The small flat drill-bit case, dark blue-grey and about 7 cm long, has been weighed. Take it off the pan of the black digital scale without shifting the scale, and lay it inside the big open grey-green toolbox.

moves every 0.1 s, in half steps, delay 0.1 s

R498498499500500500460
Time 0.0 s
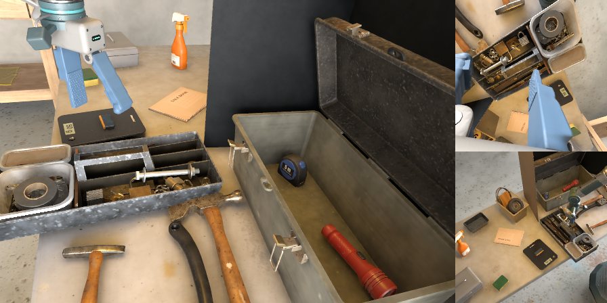C536 R437579380499600500409500542090e405448319

R498498504500504500460
R497500510500508500460
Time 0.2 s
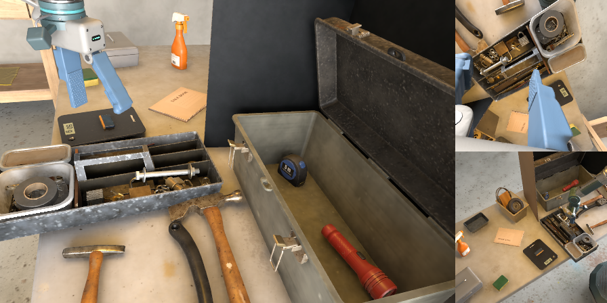C536 R437579380499600500409500542090e405448319

R496504520502518501462
R495508531502528501500
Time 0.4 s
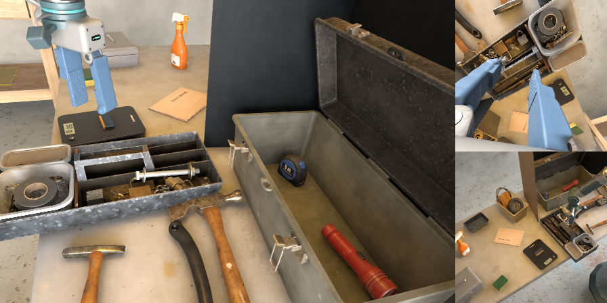C536 R437580382499600500411500546050e405448320

R492510541502534501500
R492512545502536501500
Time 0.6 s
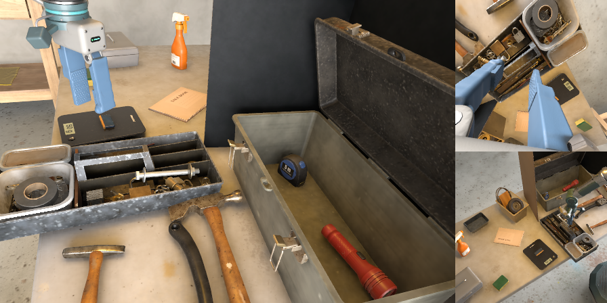C536 R437581385499600500417499556043e406450322

R491512547502538501500
R491512547502538501500
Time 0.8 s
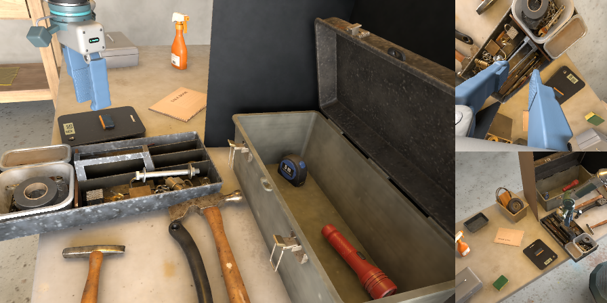C536 R436582389499600500424499564041e407452326

R492512545504538502500
R492512545504538502500
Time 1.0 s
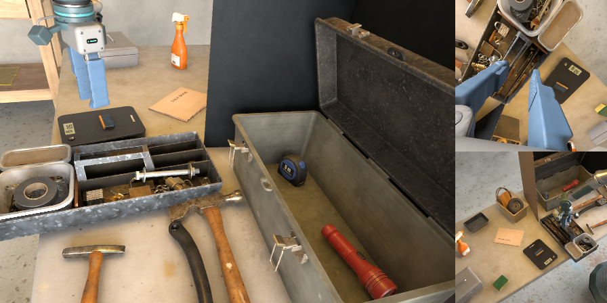C536 R435584396498600501436498577041e407454330

R493510546504540502500
R492512545503540499500
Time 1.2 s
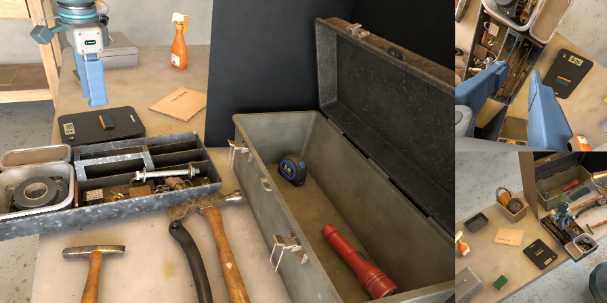C536 R434586401498600502448497585041e408456333

R492514545503538499500
R493514544504538500500
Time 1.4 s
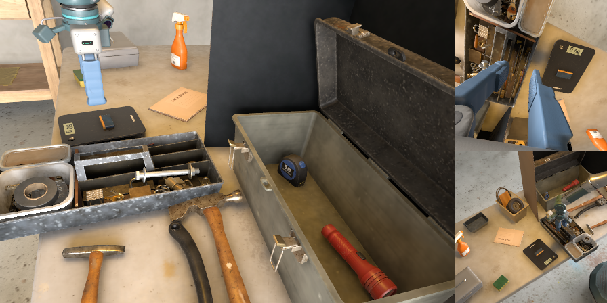C536 R433587406499600503461497592041e408458337

R493514544504538502500
R493512544504538502500
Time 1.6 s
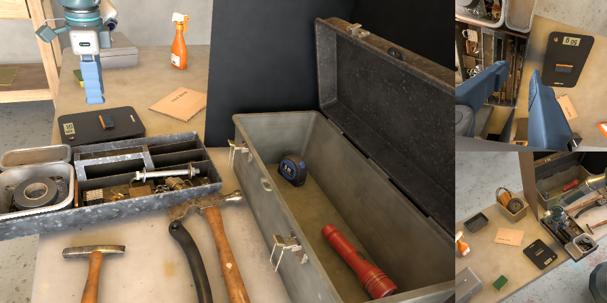C536 R433589411499600504475496597041e408460340

R493514544503538499500
R494514542503538499500
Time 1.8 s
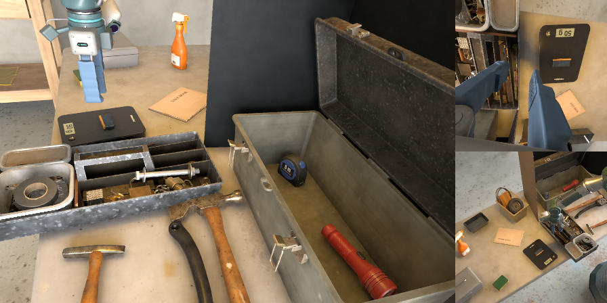C536 R432591416499600505489495599041e408463343

R494516542503540499500
R494516540504540500500
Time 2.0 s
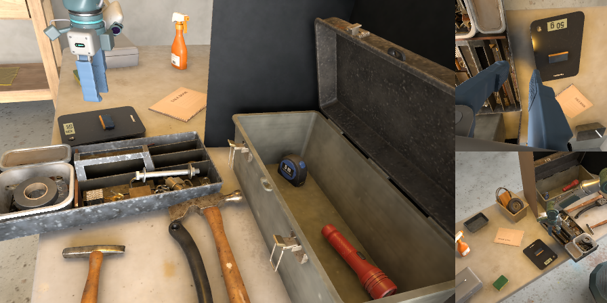C536 R431593420500600505503495600041e407466346

R494516540504538500500
R494516540503538499500
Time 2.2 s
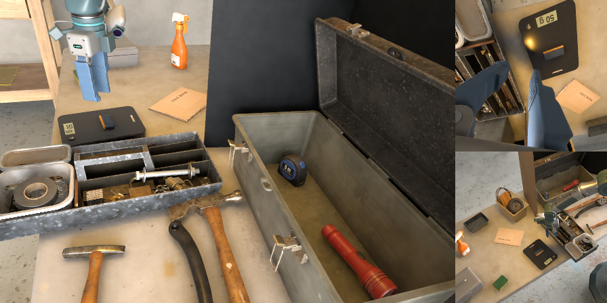C536 R431595425501600506518494598041e407468349

R495518538503538499500
R495518538504538497500
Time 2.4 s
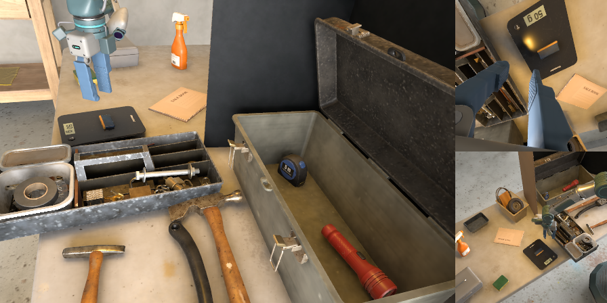C536 R430597430502600506531493595041e407471353

R495518536504538497500
R493520535503540499500
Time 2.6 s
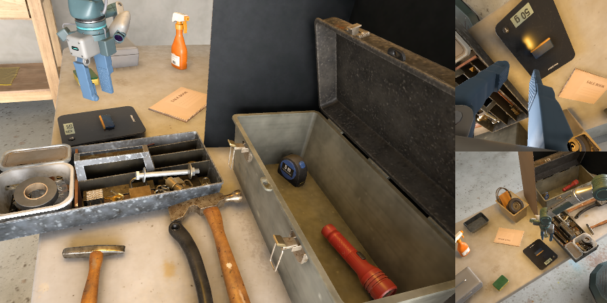C536 R430599434504600507544492589041e407475355

R496520534503540499500
R497522530503538499500
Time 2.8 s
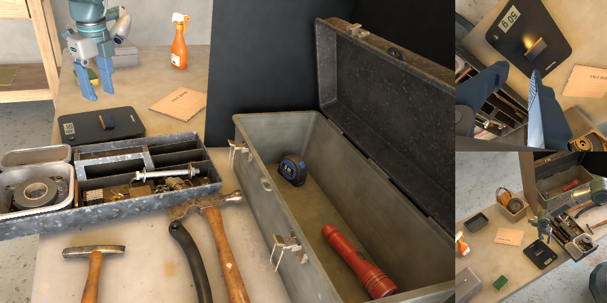C536 R429602438505600507557492581041e406478358

R497524528503538499500
R496526525503538499500
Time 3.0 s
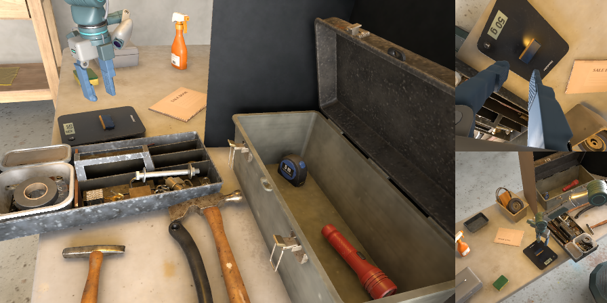C536 R429604441506600507568491573041e406481361

R498528521504538497500
R499530515502536496500
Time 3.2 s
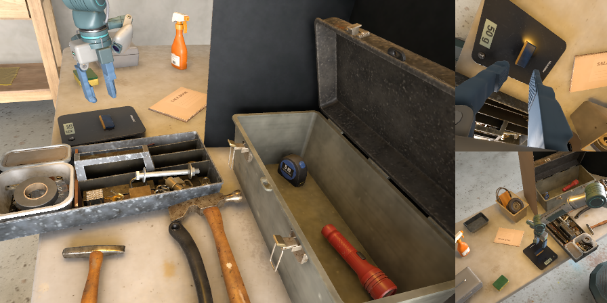C536 R428607444508600506578490562041e405485364

R500526509501528498500
R500520504502520501500
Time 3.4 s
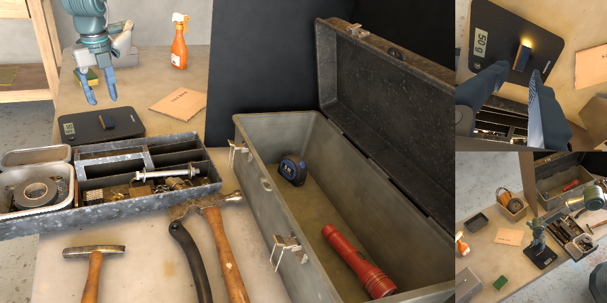C536 R428611445510599505585489552041e405489366

R500510500502512501500
hold
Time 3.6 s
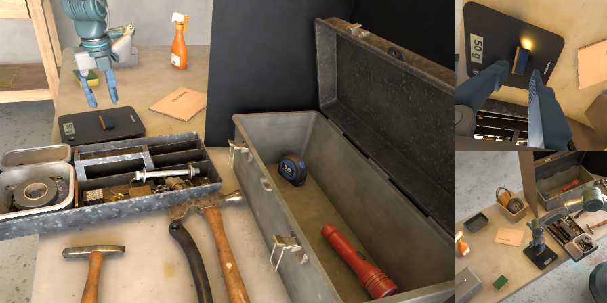C536 R428613446510599505588489546041e405491368

hold
hold
hold
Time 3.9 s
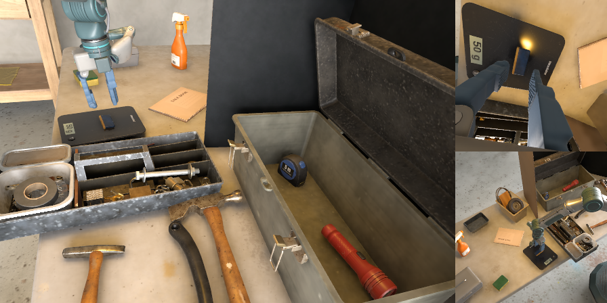C536 R428613446510599505589489545041e405491368

hold
R500494496
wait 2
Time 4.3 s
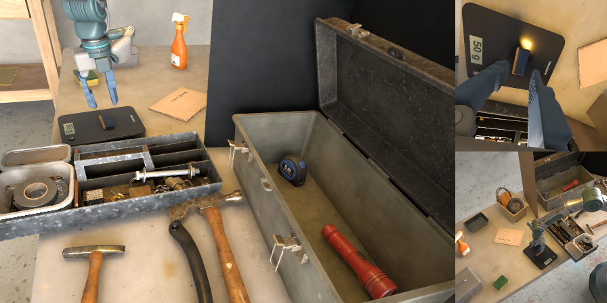C536 R428613446510599505588489545041e405491368

hold
R500510500
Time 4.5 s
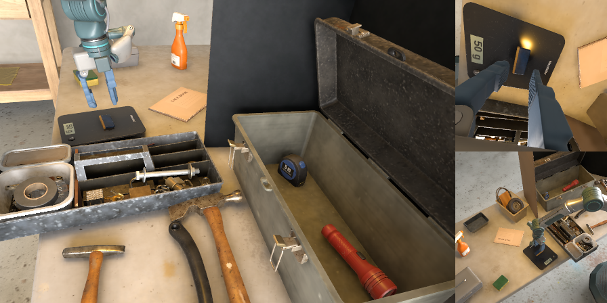C536 R428613446510599505588489545041e405491367

R497524501501498498500
R496542503
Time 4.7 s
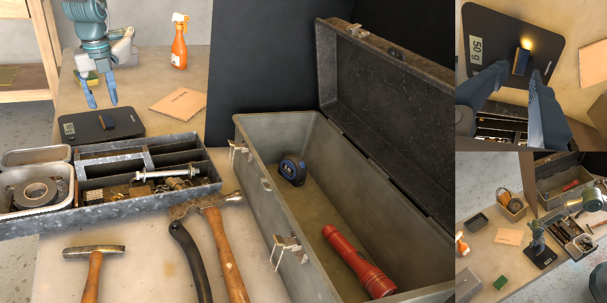C536 R428615446510599505588489545041e405491368

R495554502500498500500
R497554501
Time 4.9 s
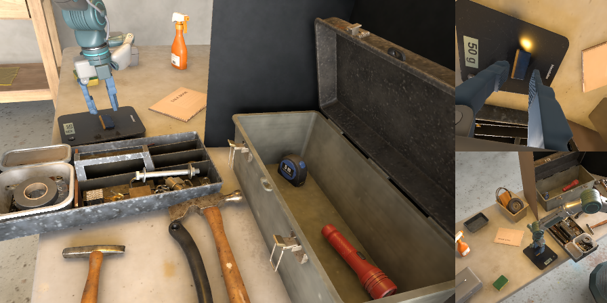C536 R427620446510599505588488546041e404494369

R498542499
R501526498
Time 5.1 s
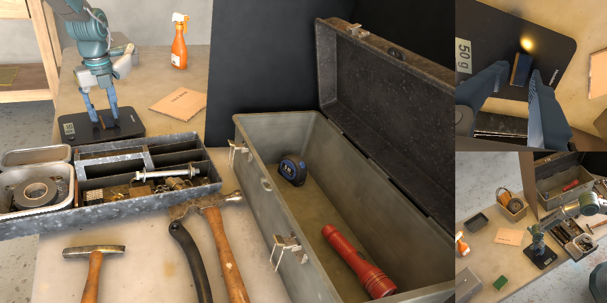C536 R427626447510599505588489546041e405498371

R501514498
R501504498
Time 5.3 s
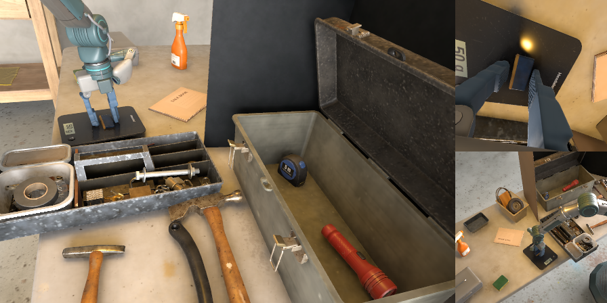C536 R427628447510599505588489546041e405501372

hold
hold
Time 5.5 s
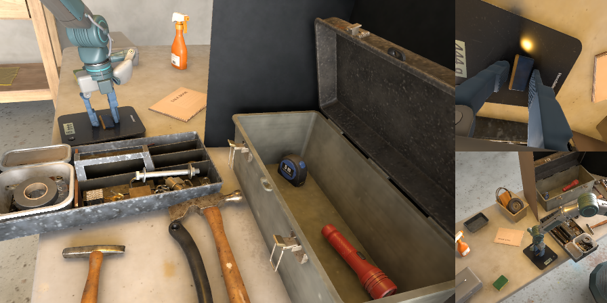C536 R427628447510599505588489547040e405501373

R499502497501500498486
hold
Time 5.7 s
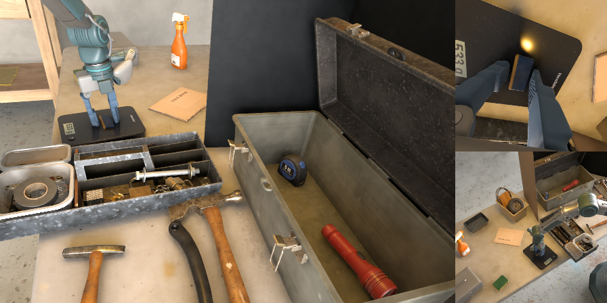C536 R427628447510599505588489547041e405501373

hold
hold
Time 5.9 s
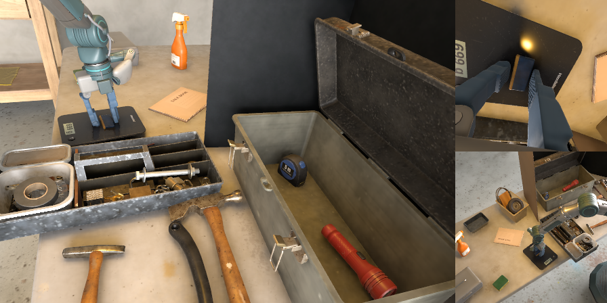C536 R427629447510599505588489547031e405501373

hold
hold
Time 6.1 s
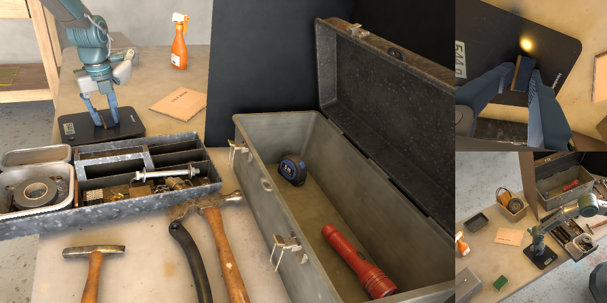C536 R427629447510599505588488547031e405501373

R502492496500500500494
R502476496
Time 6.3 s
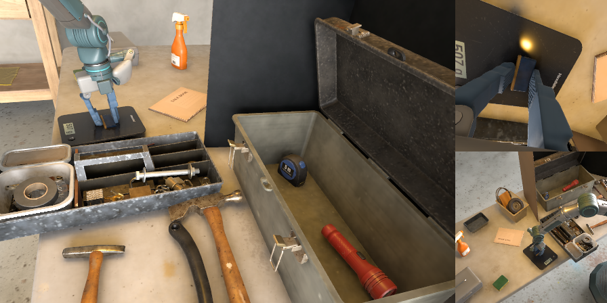C536 R427629447510599505588488547031e405501373

R500452496
R499426497
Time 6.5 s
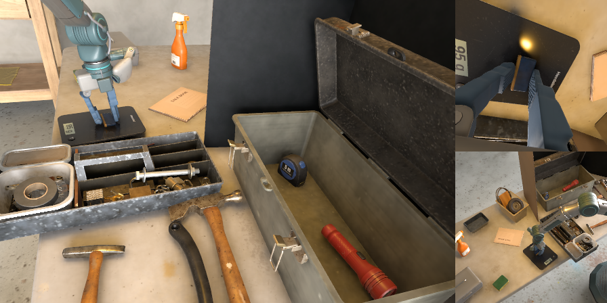C536 R427626447510599505588488547031e405500372

R499422497
R500438496
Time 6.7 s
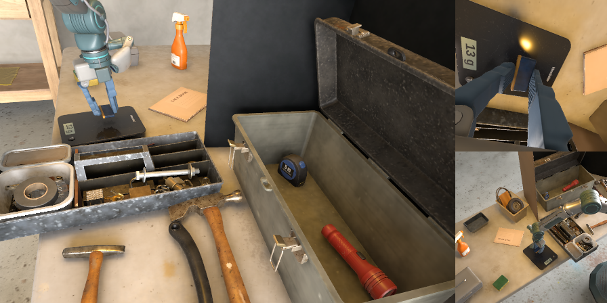C536 R427618447511599506588488547031e404495370

R502464496
R501484498
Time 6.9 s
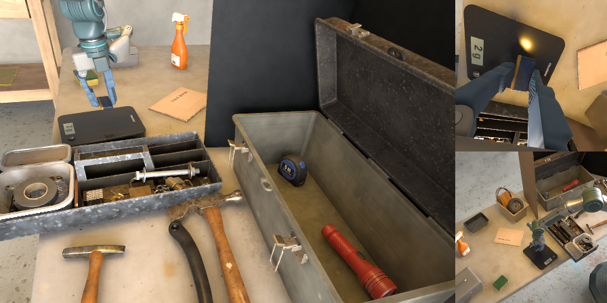C536 R427612446510599505588488547031e404491368

hold
hold
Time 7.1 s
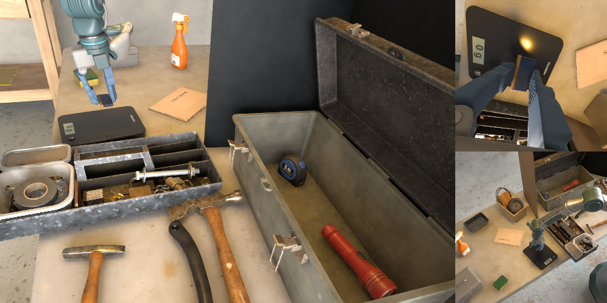C536 R427612447510599505588488547031e404490367

hold
R509486487500496500500
R520476475500492500500
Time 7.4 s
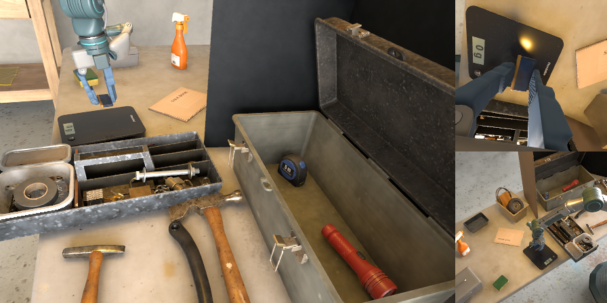C536 R427612447510599505588488547031e404490367

R536460458498484499500
R550448445496478498500
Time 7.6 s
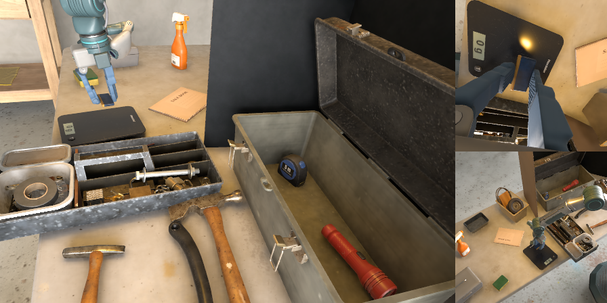C536 R429610444510599506586488549031e405488366

R559438432496474498500
R564438427496474498500
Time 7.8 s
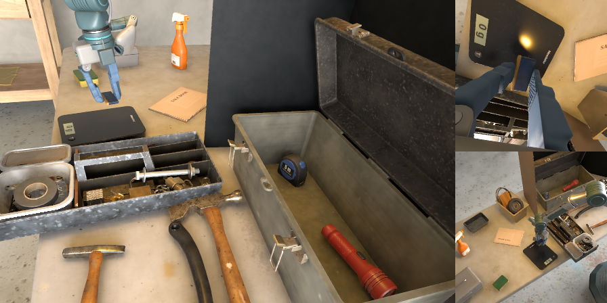C536 R432606441511599506583488554031e407482361

R565438426496472498500
R565440426496472498500
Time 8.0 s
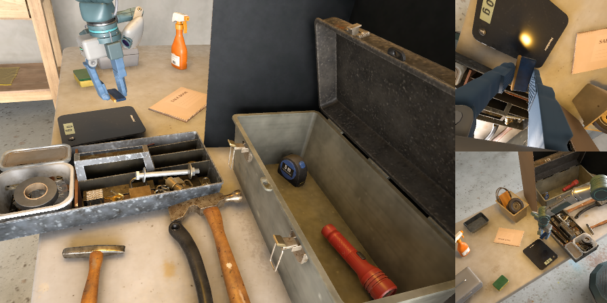C536 R441598431511599506576488564031e410475355

R566442424496472498500
R568448423495472497500
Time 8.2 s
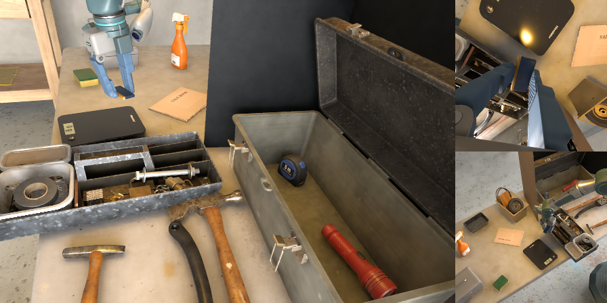C536 R447592424510599506569488572031e412469349

R569454421496472495500
R572464420497472496500
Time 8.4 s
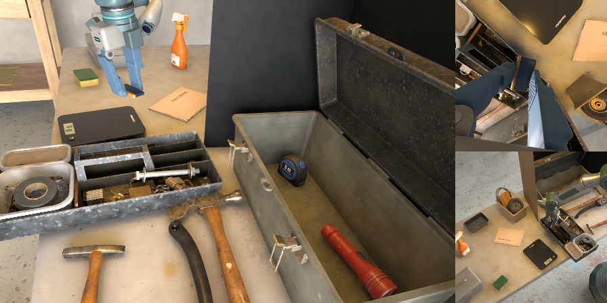C536 R453588418510599507563488577031e415465342

R576478421497472496500
R583490424497472496500
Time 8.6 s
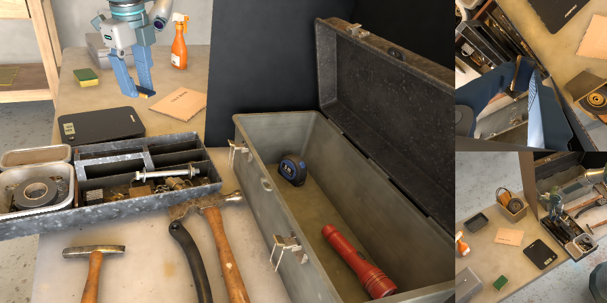C536 R462583407511599507552488585031e417461336

R591496435497472496500
R597496445497470496500
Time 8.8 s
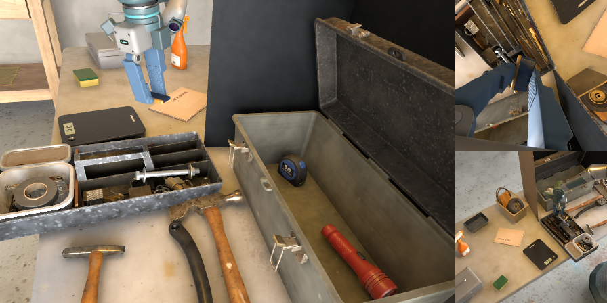C536 R471582399511599507542488590031e420459332

R601498452497470496500
R603498455498472495500
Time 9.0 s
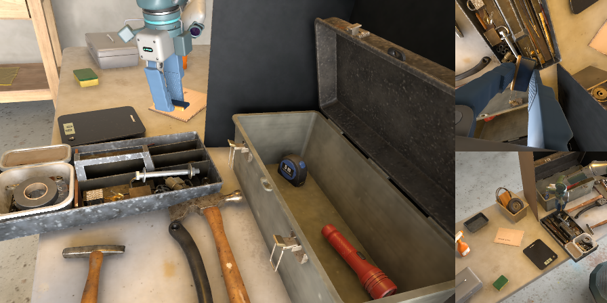C536 R482582393511599508532489594031e425460329

R604498458498472495500
R604496463498472495500
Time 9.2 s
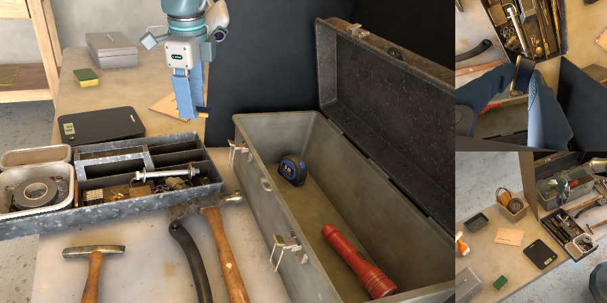C536 R490582390511599509524489596031e431462327

R605496465500472496500
R606496468500472496500
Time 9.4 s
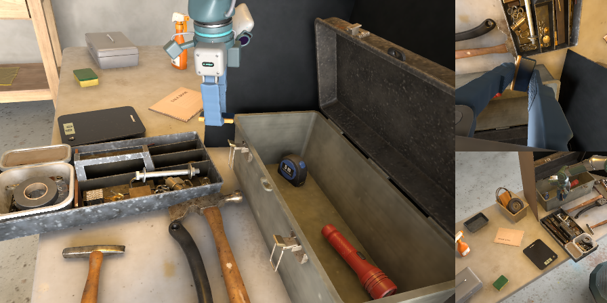C536 R504582385511599510511489599031e436465326

R606498468500474496500
R605502470500474496500
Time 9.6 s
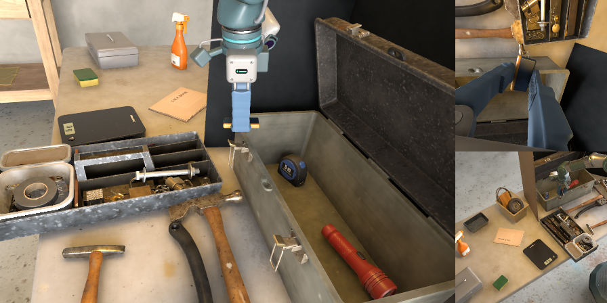C536 R516582381511599511501489599031e443468324

R602512471500474496500
R595522471500476496500
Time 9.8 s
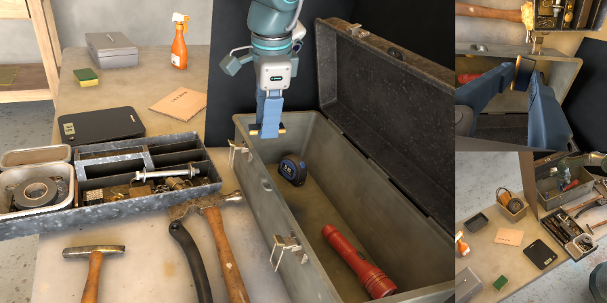C536 R527582378511599512491489599031e449474323

R578536478500480496500
R558548485502486496500
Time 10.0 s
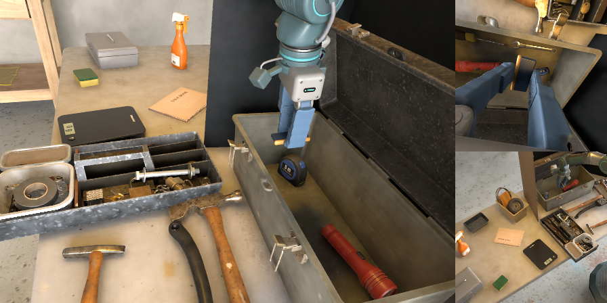C536 R538585375511599513482489598031e456480322

R533562493501492498500
R516570500500496500500
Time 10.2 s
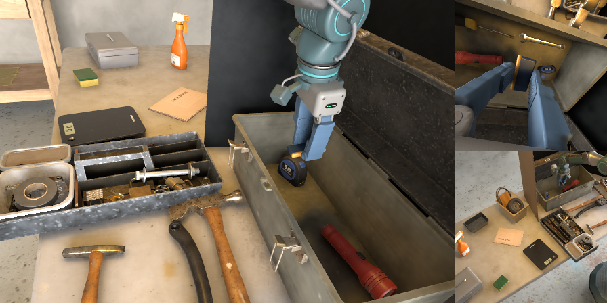C536 R545590373511598514476489596031e461487322

R510576503499498502500
R510576503498500504500
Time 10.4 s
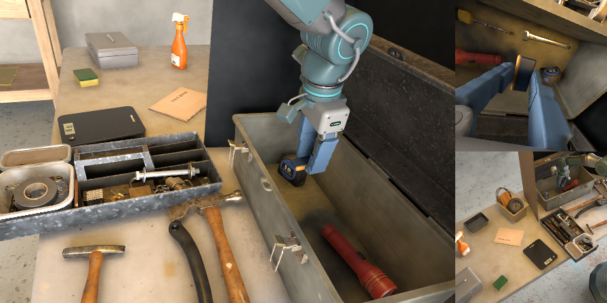C536 R547598373510598514475489596031e464492323

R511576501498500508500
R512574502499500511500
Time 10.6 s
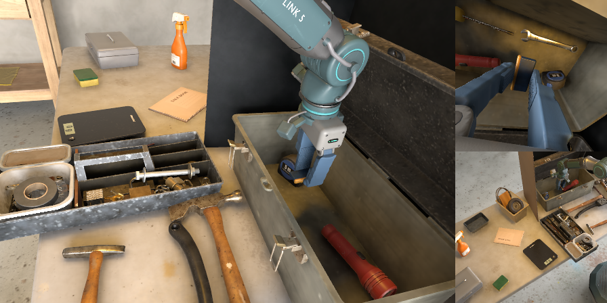C536 R548607374508599513474489596031e467499325

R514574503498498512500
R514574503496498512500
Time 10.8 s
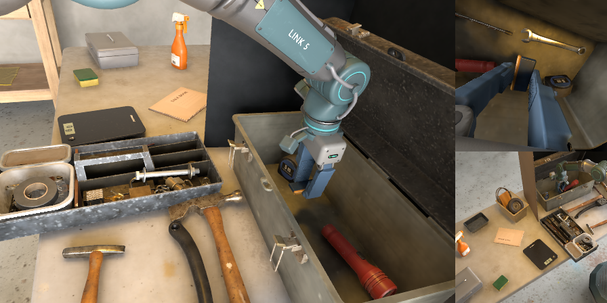C536 R550615374504599513475489596031e471509326

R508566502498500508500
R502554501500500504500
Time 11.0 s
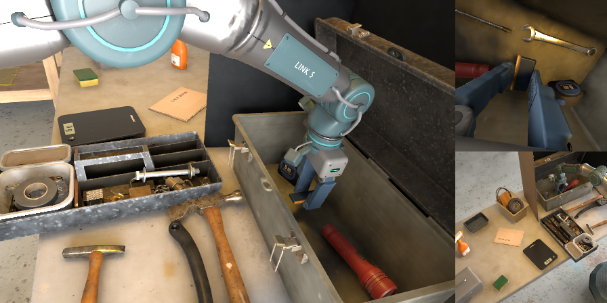C536 R552623374499599511475489596025e474522327

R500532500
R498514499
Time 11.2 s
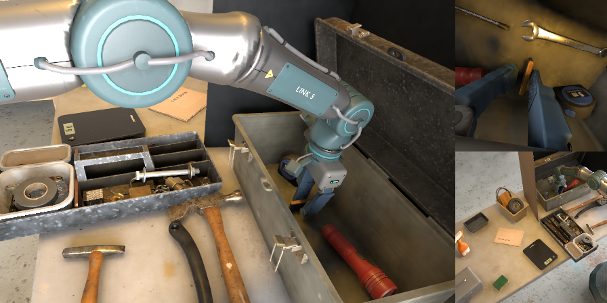C536 R553630375497599511475489596025e475530327

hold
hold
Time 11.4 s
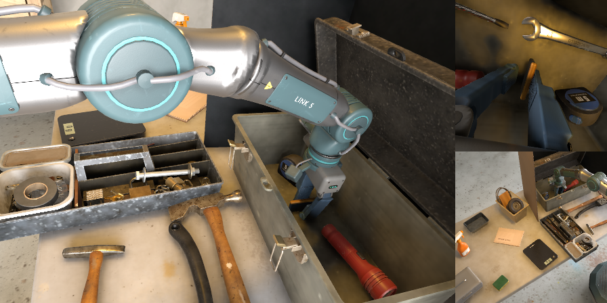C536 R553632375497599511475489596025e475533327

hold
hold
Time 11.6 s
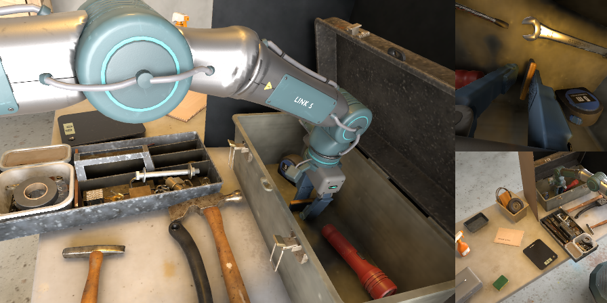C536 R553632375497599511475488596025e475533327

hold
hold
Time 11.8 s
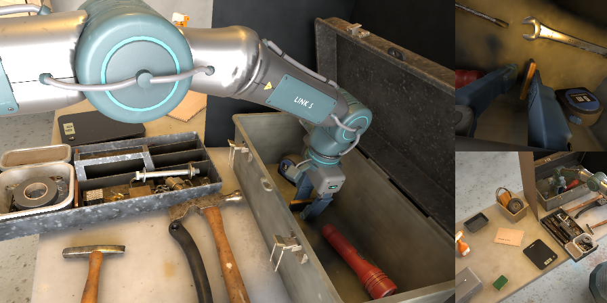C536 R553632375497599511475488596025e475533327

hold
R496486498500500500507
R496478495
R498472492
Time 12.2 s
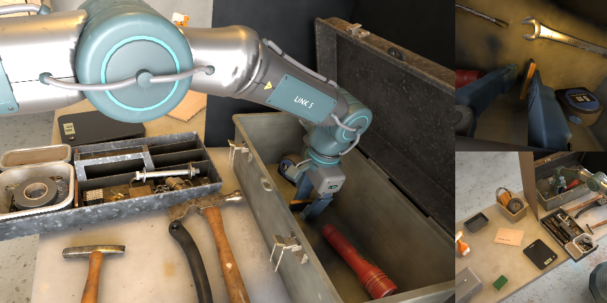C536 R553631375497599511475488596025e475532327

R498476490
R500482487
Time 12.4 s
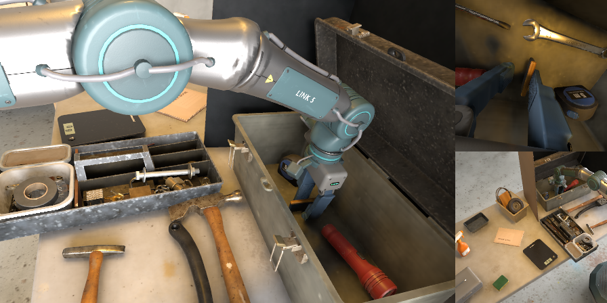C536 R553629374497599511475488596032e475530326

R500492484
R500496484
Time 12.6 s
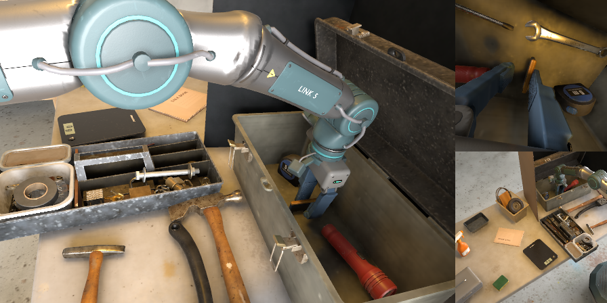C536 R553627373497599511475488596032e475528326

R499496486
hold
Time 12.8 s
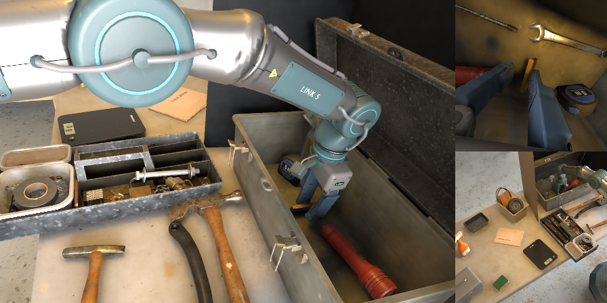C536 R554627372497599511475488596032e476527325

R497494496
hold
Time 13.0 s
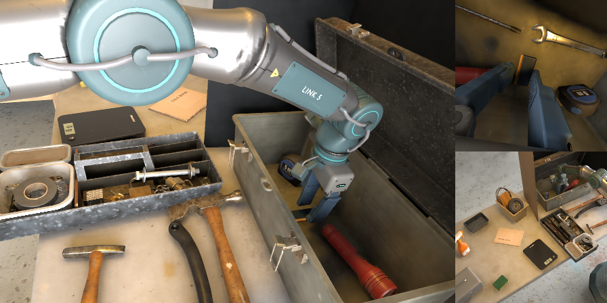C536 R554627371497599511475488596032e476527325

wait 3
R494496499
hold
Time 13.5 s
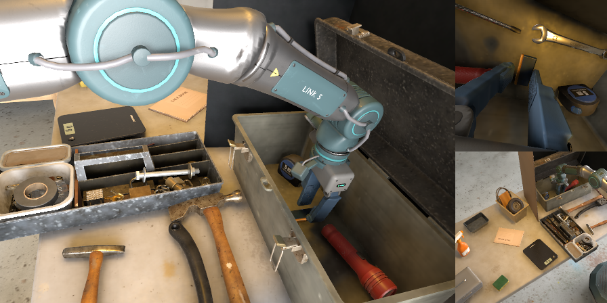C536 R554627371497599511475488596032e476527325

hold
R496498500
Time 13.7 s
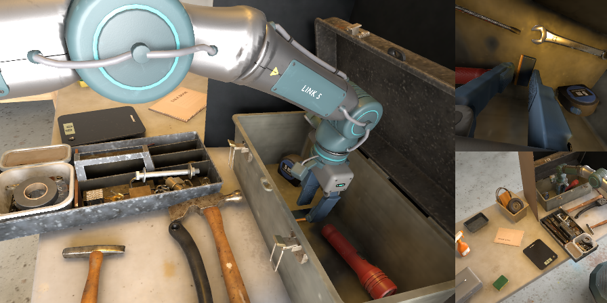C536 R554627371497599511475488596032e476526325

hold
R496494500
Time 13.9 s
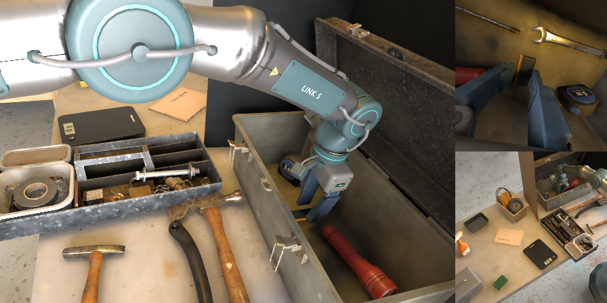C536 R553627371497599511475488596032e476526325

R491482500502500496500
R487464502501500494528
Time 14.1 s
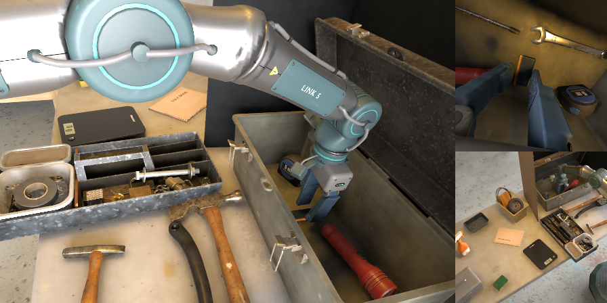C536 R553627371497599511475488596032e476526325

R480436508502502488500
R474414511504502484500
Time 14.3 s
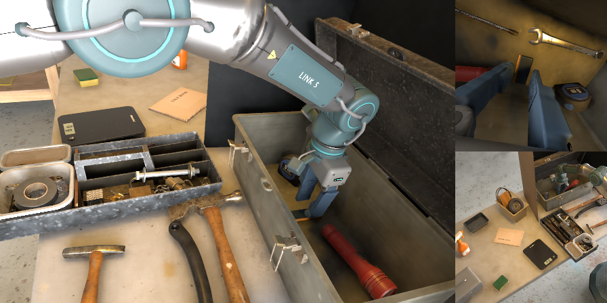C536 R552622371500599512475489596032e474520325

R468398508504502484500
R466392504502502488500
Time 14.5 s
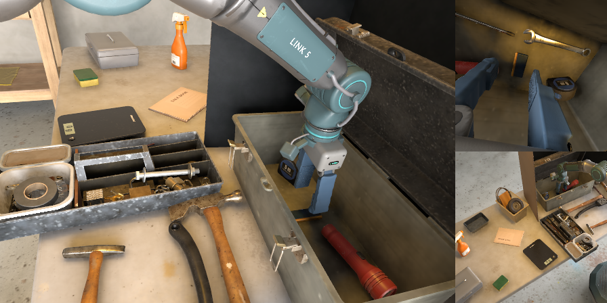C536 R549613373506599514475488596060e471507325

R466390500501500494500
R466390496502500496500
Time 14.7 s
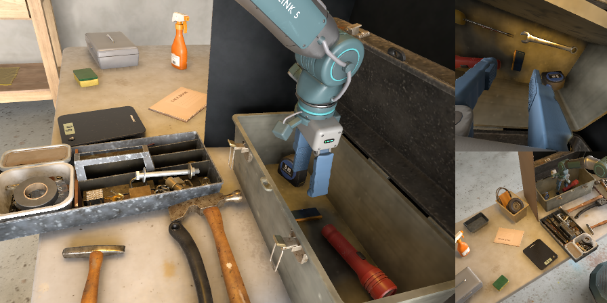C536 R546601373511598514475489596060e465495324

R468398492
R471406491
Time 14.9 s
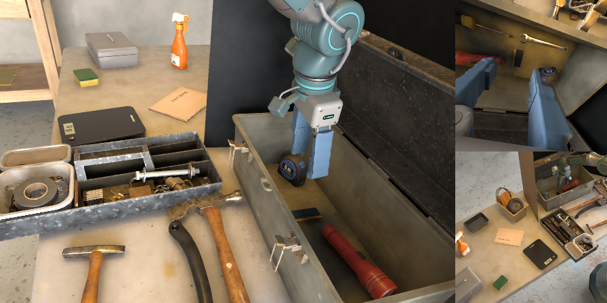C536 R543590373512598515475488596060e460486322

R479428493
R486452497498500499500
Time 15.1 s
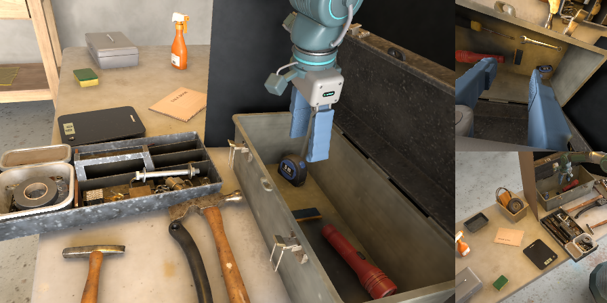C536 R540581372512598515475488596060e456479320

R490476497
hold
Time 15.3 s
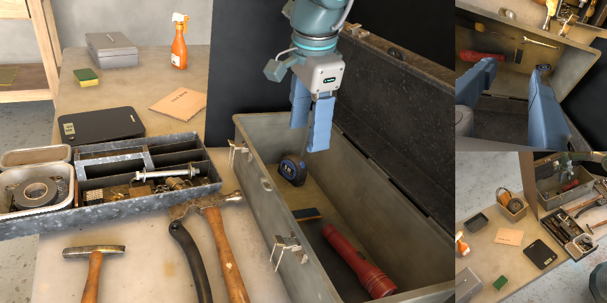C536 R539577372513598515475489596060e454476319

hold
hold
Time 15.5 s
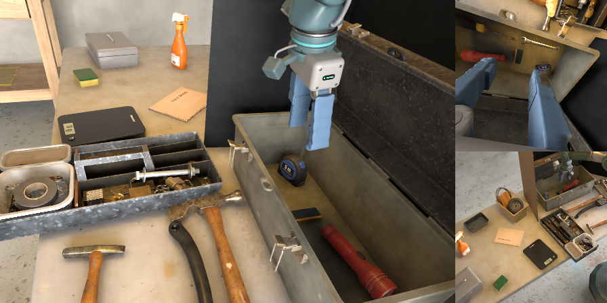C536 R539577372513598514475489596060e454475319

hold
hold
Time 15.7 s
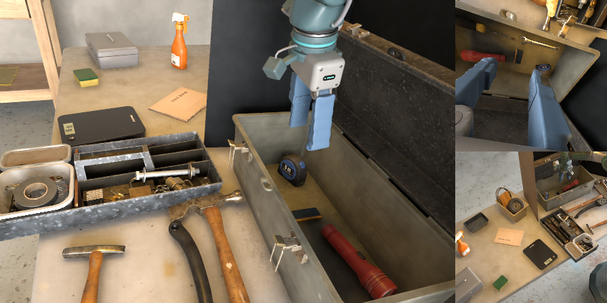C536 R539577372512598514475489596060e454475319

hold
hold
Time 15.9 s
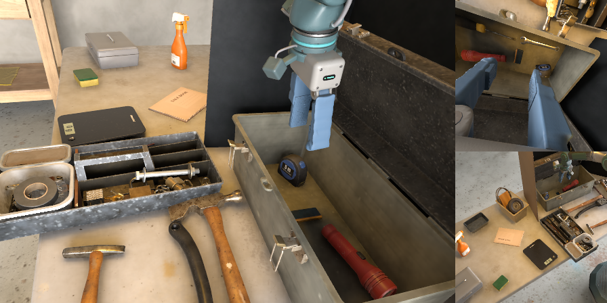C536 R539577372512598514475489596060e454475319

hold
hold
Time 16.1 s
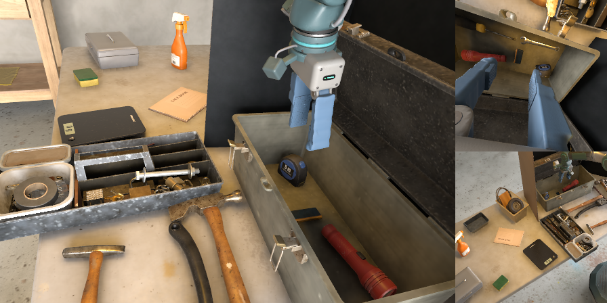C536 R539577372512598514475489596060e454475319

done
